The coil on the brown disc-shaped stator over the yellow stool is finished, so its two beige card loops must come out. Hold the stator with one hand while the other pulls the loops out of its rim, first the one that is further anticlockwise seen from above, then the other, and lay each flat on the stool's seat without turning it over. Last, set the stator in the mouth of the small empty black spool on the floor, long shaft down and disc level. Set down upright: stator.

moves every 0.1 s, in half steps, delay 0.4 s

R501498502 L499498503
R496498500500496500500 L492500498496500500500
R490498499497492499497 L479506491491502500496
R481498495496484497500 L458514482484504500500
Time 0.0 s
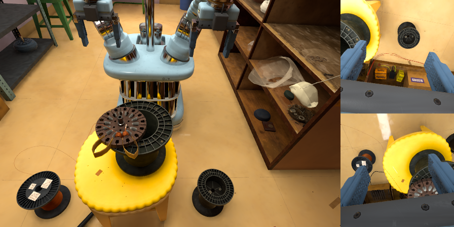C546 R450574394500600500600500504094e410512463 L534569376500600500600500504094e550517454

R472500491494476497496 L437522474475504500497
R463502487494468497500 L417528466466506501500
R457502485493464495497 L405534462461506504497
R455502486493462495500 L401536459460508502500
R455502486493462495497 L400536457458508503497
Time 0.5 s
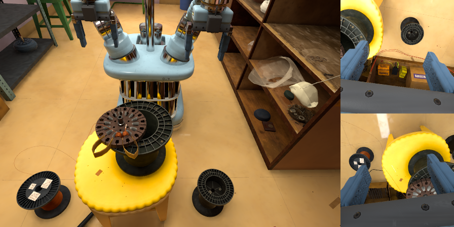C546 R448575393501600499599499511088e410512464 L529571374500600493600500503087e550517455

R455502486491460496500 L399534458458508503500
R457502485493460495497 L399534458458508503497
R455502486493460495500 L399532458457508501500
R455502486492462493497 L399532458457508501497
R458500487490462494500 L403530463458508503500
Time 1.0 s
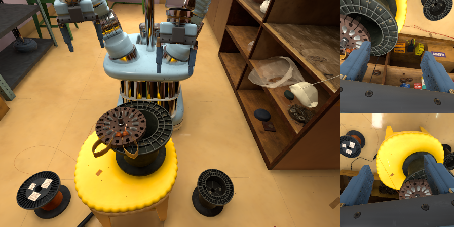C546 R438576389506600494591497540082e406512467 L507580364498593463600501497081e546515456

R458500487491462496497 L410528466463508503500
R458502487491460496500 L426522475470506503500
R456502488493460495500 L448514481479504503500
R459502489493462495500 L472506491488502502500
R464500488494466497497 L488500495494502501500
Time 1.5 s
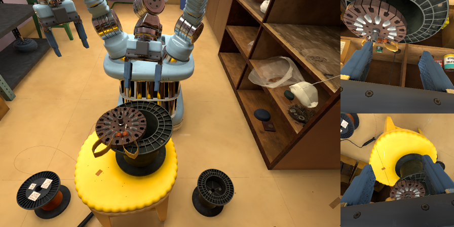C546 R428577386514599490574497568073e403513469 L483589354494576436600500491075e534515453

R472500491494474497500
R478500494495480498500
hold
hold
R501496502500498500500
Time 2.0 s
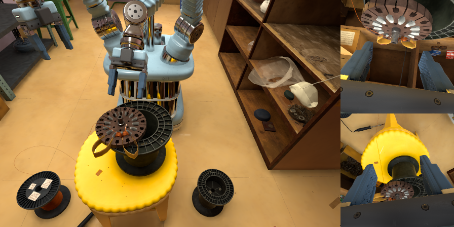C546 R418578382520597490549499587070e401513468 L474592351491567427599500488075e524517451

hold
R501496502500500500500
hold
hold
L501494502
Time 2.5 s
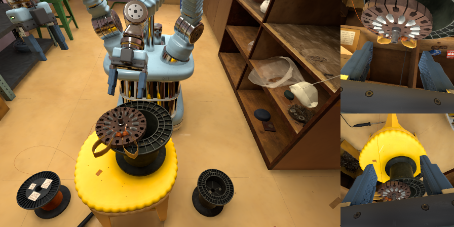C546 R416578382522597490543500590070e401514468 L474592351491567427599500488075e524516451

L504494503
hold
hold
hold
L496504489500500500487
L492514474500500500467
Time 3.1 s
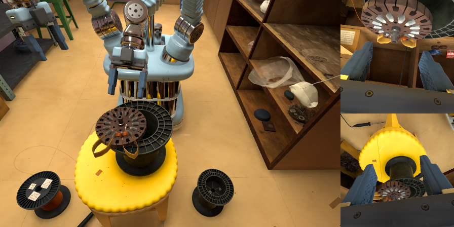C546 R416578382522597490543500590070e401514468 L474591351491567427599500488075e524516451

L487526457
L488532450497500499475
L490534450
L493534458498500501496
L496528468
L497522474500500500500
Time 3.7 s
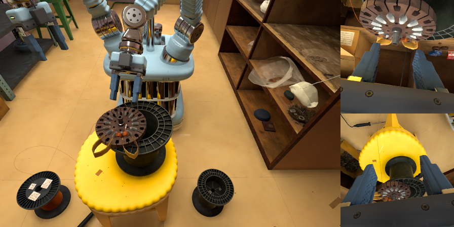C546 R416578382522597490543500590070e401514468 L473594347491567427599500488046e521519447

L498512485
hold
hold
L501496502500500500468
hold
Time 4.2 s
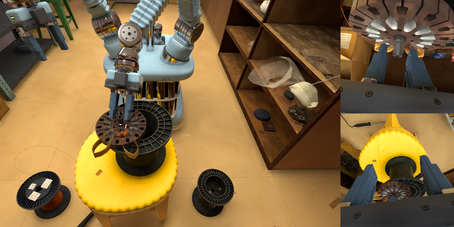C546 R416578382522597489543500590070e401514468 L471602337491567426599500488032e516525439

hold
hold
hold
hold
L502482503
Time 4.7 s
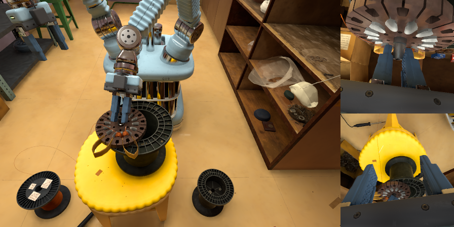C546 R416578382522597490543500590070e401514468 L471603336491567426599500488015e515526438

L504464507498502501500
L513434515498508501500
L524404526497514502500
L534380540498520501500
L538372547498522501500
L539366549497524502500
L536380551497526502500
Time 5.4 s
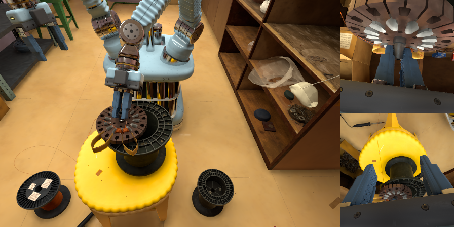C546 R416578382522597490543500590070e401514468 L472597338489568427599500485015e518524440

L526406554496532500500
L512438558496536500500
L502466561496540500500
L497478564497542502500
L497484568497544502500
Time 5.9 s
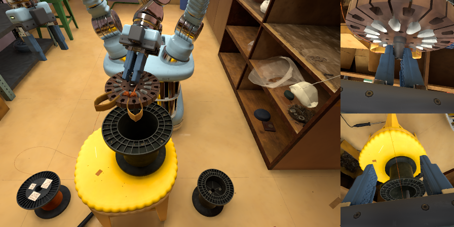C546 R416578382522597490543500590070e401514468 L480572349475568431594501466015e539516452

L494486567497544502500
R508498502500496500500 L495488565496544500500
R516500505499490498500 L495490565496544500500
R531500506499480498500 L497494564497542502500e536510512
R542502509500472496500 L497500564497542502500e535512505
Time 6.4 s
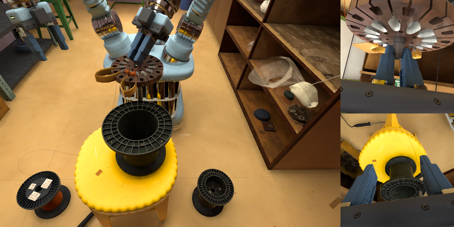C546 R416578382522597490543500590070e401514468 L480568363453568444577501437015e552515461

R552502510500466496500 L498512565498544501500e531512503
R554504511500462496497 L496524566498544501500
R558504513500460496500 L495536569499544503500
R558506513500460496500 L496544566499544503500
R558504513500462496500 L500550564498544501500
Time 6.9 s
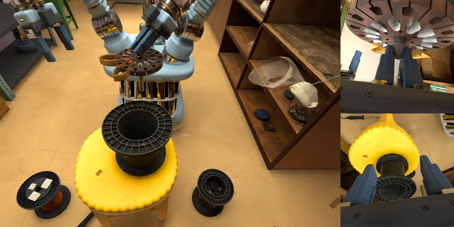C546 R422579383525597493530499595070e401514467 L479570378436567463551500414015e561517465

R558506513500462496500 L499552563498542501500
R558506513500460496500 L500550557501540502500
R557504512500460496497 L500544553501536502500
R557504512500462496500 L500532541501528502500
R555504513502462495500 L501516530498520501500
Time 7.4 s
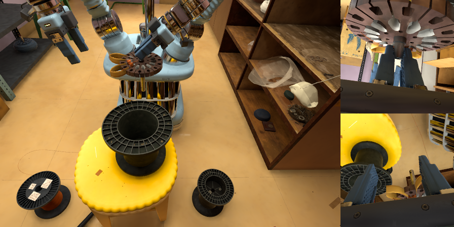C546 R435581385529596502499499600067e403514463 L478582393427567488516500401015e568521462

R551504513500464496500 L502502515
R544504509500468496500
R534502508500478496500 L503490501501500502500
R524500505501484497500 L503490501
R512498505
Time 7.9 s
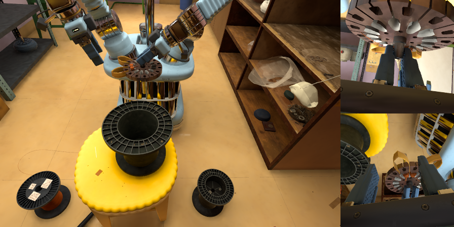C546 R449583388530595512467499594064e406515457 L478593403426567506492500400015e573527455

L501490502499500503500
hold
hold
hold
hold
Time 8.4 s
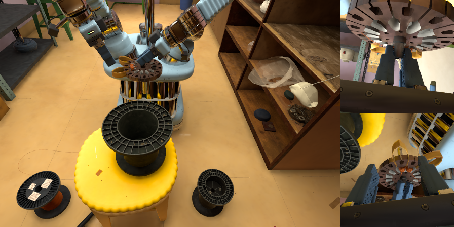C546 R455584389530594516453500588064e408516453 L478593403426567507491500400015e574527455

R499496503
R499494503 L500490500
hold
hold
hold
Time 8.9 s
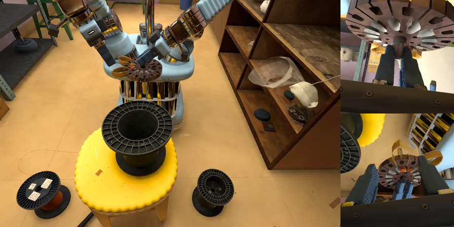C546 R455584389530594516453500588064e408516453 L478593403426567507491500400015e574527455

hold
hold
hold
R503510505500502500497
R506524510500504500500
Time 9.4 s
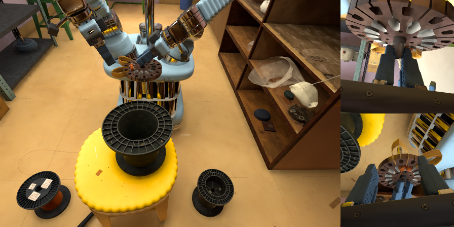C546 R455583389530594516453500588064e408516454 L478593403426567506491500400015e574528454

R511542515500508500497
R513552515497510499500
R515554514497508499497
R514548513
R512538509500502500497 L501490502
R508530507
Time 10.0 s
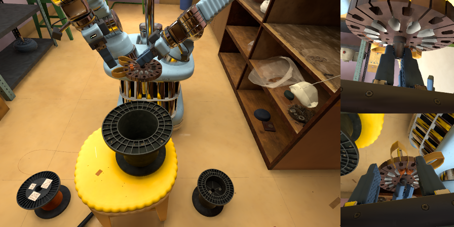C546 R456588390530594516455499589058e408516454 L478593403426567506491500400015e574528454

R506516506500500500500
hold
R501498502
R500496500500500500497
hold
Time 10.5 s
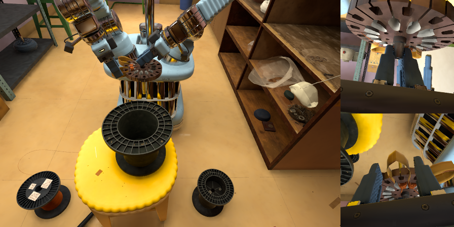C546 R459599393531594514459500591052e408516453 L478593403426567506491500400015e574528454

R500496500500500500497
hold
R501498502500500500497
hold
R499496503500500500497
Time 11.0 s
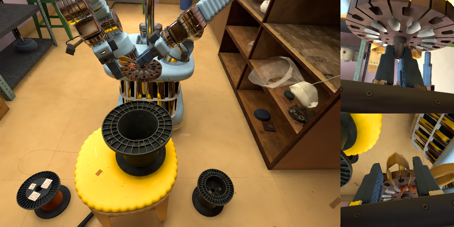C546 R459600393531594514459500591049e408516452 L478593403426567507491500400015e574528454

hold
R498496501500500500497
hold
R501498502500500500497
hold
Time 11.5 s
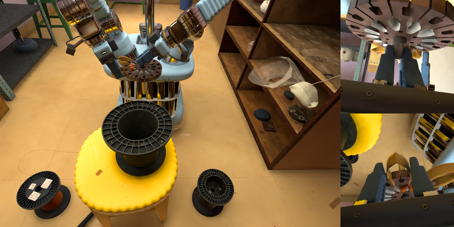C546 R460600393531594515459500591040e408516452 L478593403426567506491500400015e574528454

hold
hold
R500484500
R500470500
R501460502
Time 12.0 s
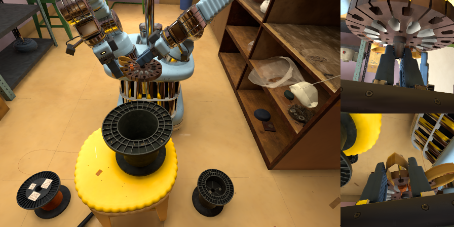C546 R460600393531594515458500591036e408517452 L478593403426567506492500400015e574527454

R499464503
R499476503
hold
hold
hold
R497498499
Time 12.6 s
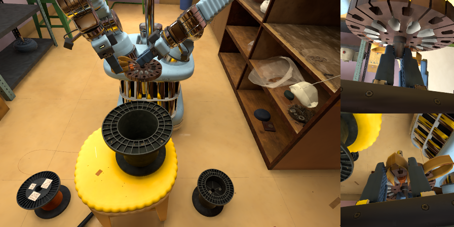C546 R460595393531594515458500591036e408516454 L478593403426567507491500400015e574528454

R490498490
R479498480498502501500
R465510462498506501500
R455528449499510498500
R460558445500512500500
R471582448500514500500
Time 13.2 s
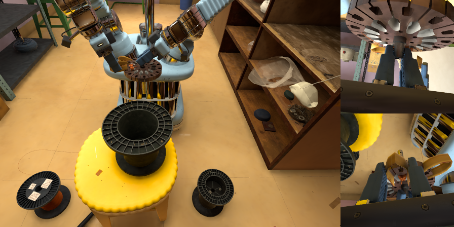C546 R458594392531594515459500591036e408516454 L478593403426567506491500400015e574528454

R480596452498514501500
R481600453498514501500
R482602455498514501500
R484602456498514501500
R487606461497514499500
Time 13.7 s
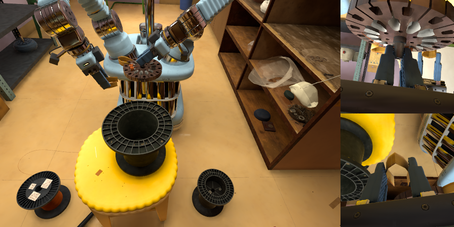C546 R450606380532594512467499594036e407520445 L478593403426567506491500400015e574528454

R494608469497510499500e509552438
R502602483
R508594493
R507574501
R505556502
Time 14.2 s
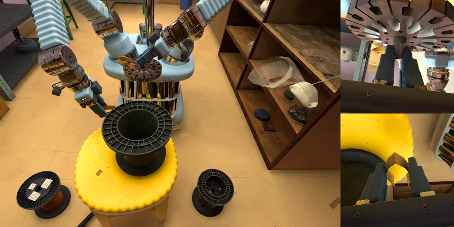C546 R447631370533594508477500597036e407530431 L478593403426567506491500400015e574527454

R504538503
R502528503500502500520
R501512502
R500502500500500500500
hold
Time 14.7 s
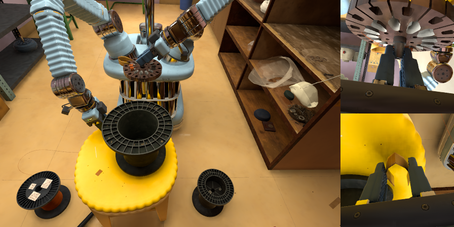C546 R448651368534594507478500598036e409540420 L478593403426567506491500400015e574527454

hold
hold
R498482501
R497462502
R496432505
R494410510500502500500
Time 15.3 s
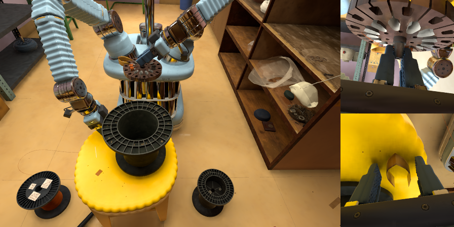C546 R448654368534594508478500598056e409543419 L478593403426567506491500400015e574527454

R493398529500510500500
R491396549500520500503
R492398567500526500500
R491402574500528500504
R491404578502530499500
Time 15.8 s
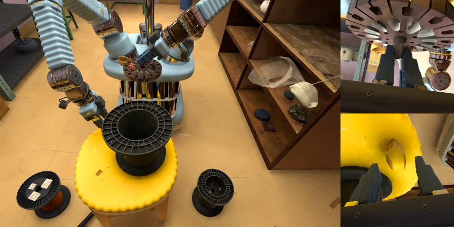C546 R447641369534594507479500598056e408537424 L478593403426567507491500400015e574527454

R491404578502530499500
R491404578502530499500
R491404578501528502503
R491406578503528501500
R493406577502528499500
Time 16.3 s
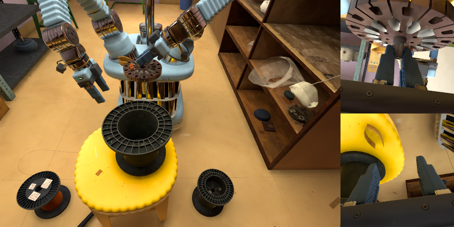C546 R445618385534594499501501600060e405520447 L478593403426567507491500400015e574528454

R500406578502530499500
R514412577500532500500
R538428568503530501500
R555452554502526499500
R558474534502520499500
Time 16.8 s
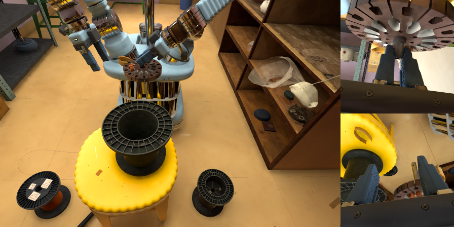C546 R443596403533594491525501597063e401512477 L478593403426567507491500400015e574528454

R546488520500512500500
R528494509
hold
hold
hold
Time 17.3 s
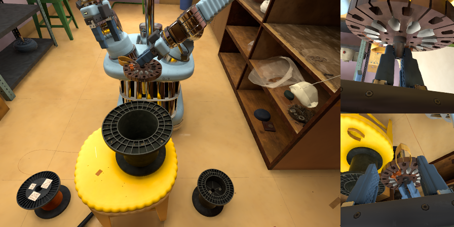C546 R452584416530594484545500589063e399513495 L478593403426567507491500400015e574528454

R503510498500502500500
R508526498500502500497
R513544495
R518554495499502498497
R518554492
R518548495500500500497
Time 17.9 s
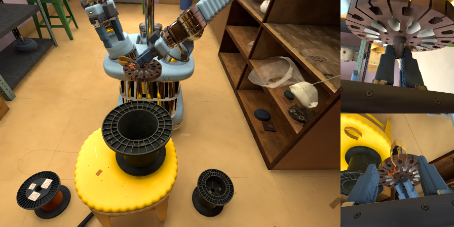C546 R455584416530594484546500589063e399513494 L478593403426567506491500400015e574528454

R513538495
R510530497498500501497
R506516499
hold
hold
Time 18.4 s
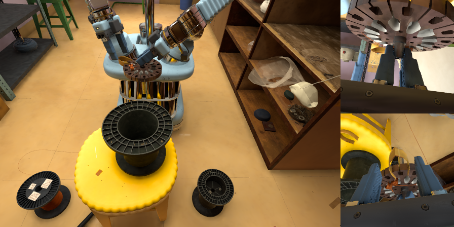C546 R459596414530594484547500588054e401511487 L478593403426567506491500400015e574528454

R498498501500500500497
hold
R500498500500500500497
R501496502
R501496502500500500497
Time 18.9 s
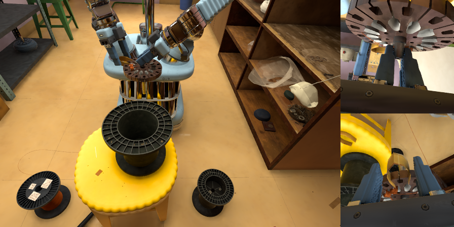C546 R460601414530594483547501588051e402511484 L478593403426567506491500400015e574528454

hold
R499496503500500500497
hold
R498498501500500500497
R500498500
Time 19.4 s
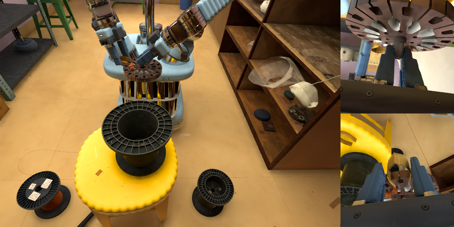C546 R460601414530594484547500588042e402511483 L478593403426567506491500400015e574528454

R500498500499500498497
hold
hold
hold
R499494503
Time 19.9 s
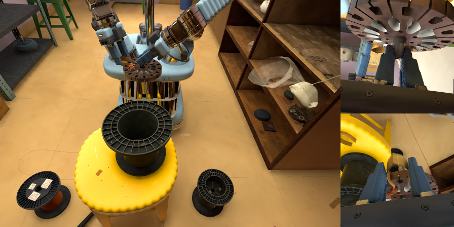C546 R460601414530594484547500588036e402511483 L478593403426567506492500400015e574527454

R501484502
R500472500
R500464500
R499464503
R501476502
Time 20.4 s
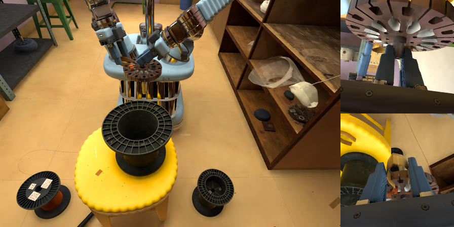C546 R460601414531594484547500588036e402511484 L478593403426567506491500400015e574528454

R501488502
hold
hold
hold
R484498495
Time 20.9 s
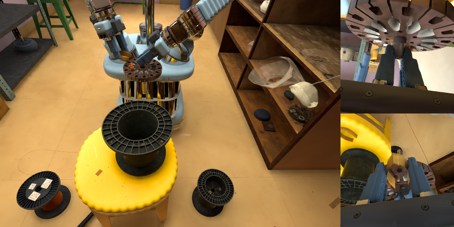C546 R460594414531594484547500588036e401511487 L478593403426567507491500400015e574528454

R465498487
R439500470
R427508452 L504490500
R428526428 L514492492498496501500
R442542413 L530494481498494501500
R461556402 L553500463497488499500
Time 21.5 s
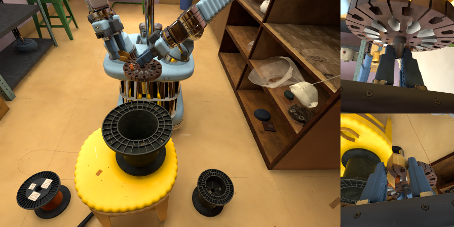C546 R458594413531594484547500588036e401512487 L478593403426567507491500400015e574528454

R474562397499500503500 L575504449495484498500
R481566396 L588508437493480499500
R482566395 L597508432493478499500
R482568395 L602510429494476497500
R485566396 L602510429494476497500
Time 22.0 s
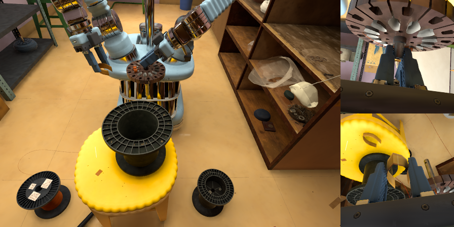C546 R443601396531594484547499588036e401512474 L483594400426567503495499400015e575528456

R483566397 L600510430492478498500
R483566397 L602510429493478499500
R485574400 L602510429492476498500
R490582414 L600508430492476498500
R499592436 L601506432492476498500
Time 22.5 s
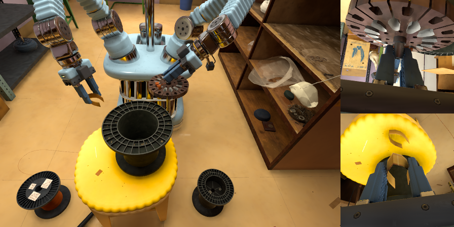C546 R439618371530594485547500588036e404520447 L505598384429569486513494401015e580529459

R505600460 L603506431492478498500
R508586482 L601506432492478498500
R508568493 L600508430491476496500
R504546500499500498500 L600514430491474496500
R504534503499500498520 L594524431489474497500
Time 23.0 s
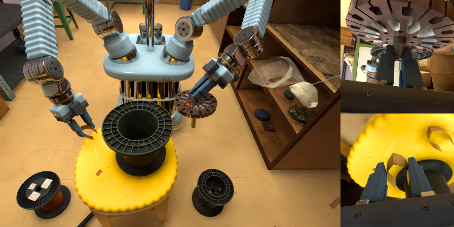C546 R435637349530594485547500589036e405537425 L529603366435569469531488406015e586535458

R501516502 L581544436489474497500
L563566444491472496500
L535586460493474495500
L507596475495476496500
L485602490495480496500
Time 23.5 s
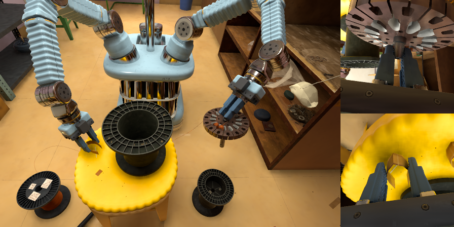C546 R437653347530594484547500589037e405547417 L553609349445569453549481415015e590543453

L473602497497482495500
L469602502497482495500
L469602502497482495500
L470594503496484497500
L471582502496486497500
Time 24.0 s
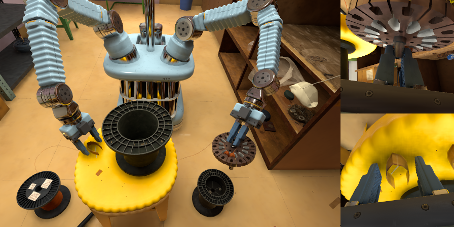C546 R437654347530594484547500588056e405547417 L561632339458568440565475428015e593554445

L477560504496490497500
R498498501 L482534501498494497500
L492510502
hold
hold
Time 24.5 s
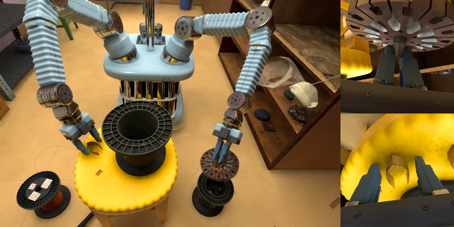C546 R437654347530594484547500588056e405547417 L555659339470568433574472438015e592566436

hold
hold
L499486503496498497500
R498490501 L499492503
R498476501 L499504503495500498500
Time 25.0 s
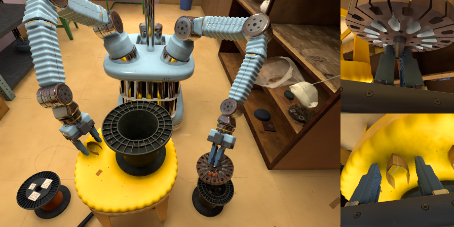C546 R437654347531594484547500588056e405547417 L553665339472568433575472440015e591569433

R497456502e509480511 L501522502
R493436504 L503536501496500497500
R485418506 L502542499495500496500
R473408508 L500546500
R465406508 L503540501
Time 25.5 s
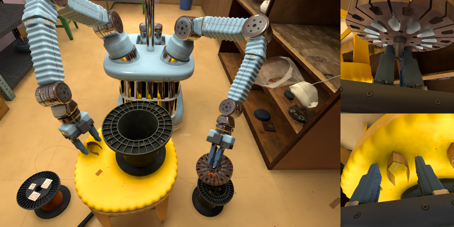C546 R437651347531594484547500588056e405546417 L553667339473568432575471441015e591570432

R461416508 L504528503496500497500
R467432507 L502512503
R476452507 L499498503
R487470505
R493486504
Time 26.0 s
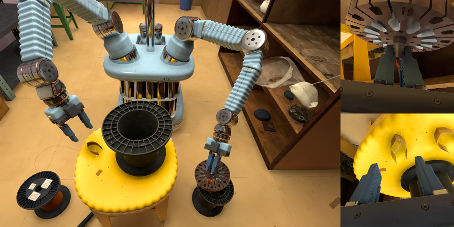C546 R432632348530594484547500588056e404537425 L553680338473567431575469441015e592582431

hold
hold
hold
R498496501
hold
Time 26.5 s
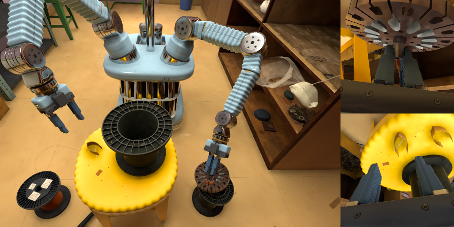C546 R427624349531594484547500588056e402533430 L553682338474567430575468441015e593585430

L501486502
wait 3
L499494503498500497500
L499502503
L497504504
L499498503
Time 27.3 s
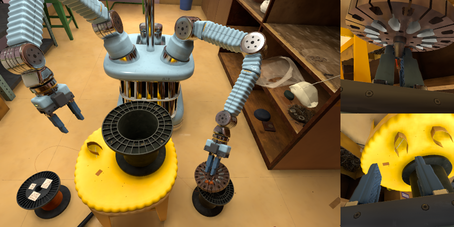C546 R427624349530594484547500588056e402533430 L553682338474567430575468441015e593585430

L497492504
L496490505
L494490506498500501500
L499490503500500504500
L508490498502500508500
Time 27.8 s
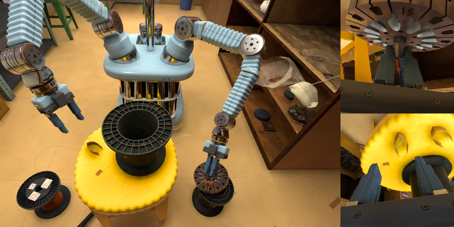C546 R427624349530594484547500588056e402533430 L553684338474567430574468441015e592587430

L517490493504500511500
L525488491507500517500
L528484489508500518500
L521484493505498513500
L510486497
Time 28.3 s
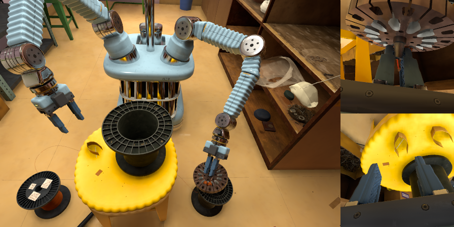C546 R427624349531594484547500588056e402533430 L553685338471567432575472441015e593588430

L503488501
hold
hold
hold
L515488494503500510500
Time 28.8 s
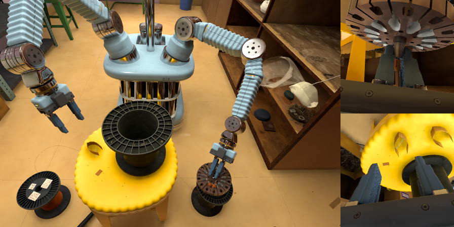C546 R427624349530594484547500588056e402533430 L557684336464568436578483440015e595593433

L527490487509500520500
L533496486510500522500
L523502492506500515500
L514514497
L508524498500498504500
L503528501
L501522502
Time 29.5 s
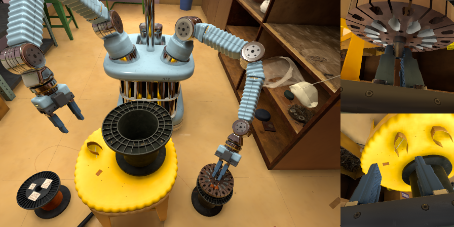C546 R427624349530594484547500588056e402533430 L561685334457567440579495439015e596598434

L499514503
L501508502
L501500502
L501492502
hold
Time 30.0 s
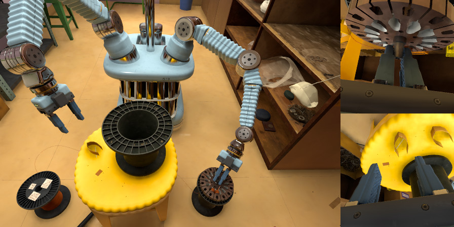C546 R427624349530594484547500588056e402533430 L563693333455567441579499439015e594607433

hold
L501492502497500499510
L500498500500500500506
L499500503500500500507
R500498500 L501498506
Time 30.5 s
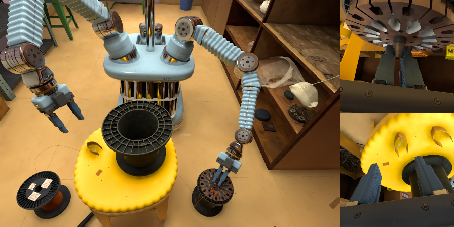C546 R427624349530594484547500588056e402533430 L563695333455567441579500439015e594609433

L506482510499500498507
L513460518
L519442526500502500520
L525424532
L526408534500500500522
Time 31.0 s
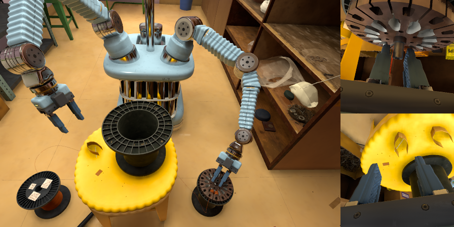C546 R427624349531594484547500588056e402533430 L563695333455567441579500439024e594609433

L522404531500500500500
L517410527500500500508
L514428520e508438518
L508448514
L504470507
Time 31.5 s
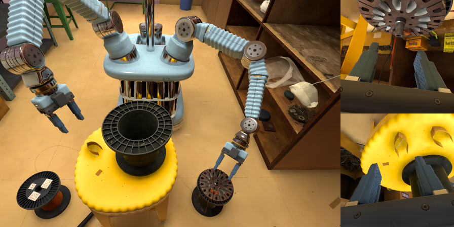C546 R427624349531594484547500588056e402533430 L567681339455567441579499439066e600596439

hold
hold
hold
hold
hold
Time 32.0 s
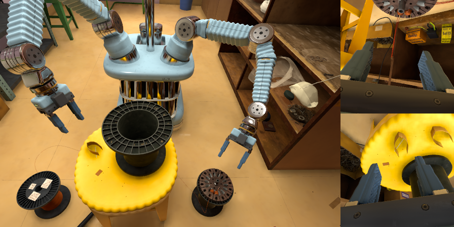C546 R427624349531594484547500588056e402533430 L570666343455567441579499439074e603582444

hold
L501496502
hold
hold
hold
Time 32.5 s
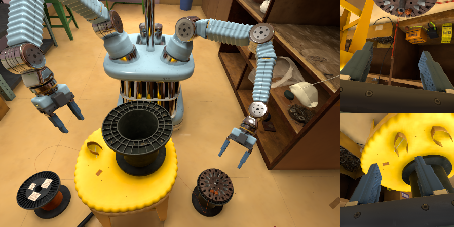C546 R427624349531594484547500588056e402533430 L570666343455567441579499439074e603582444

hold
hold
hold
hold
hold
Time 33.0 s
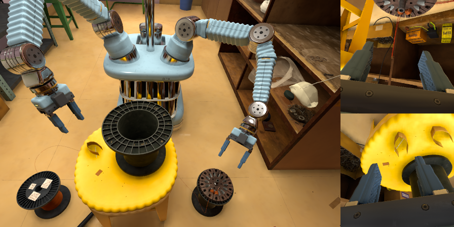C546 R427624349531594484547500588056e402533430 L571666343455567441579499439074e603582445

done
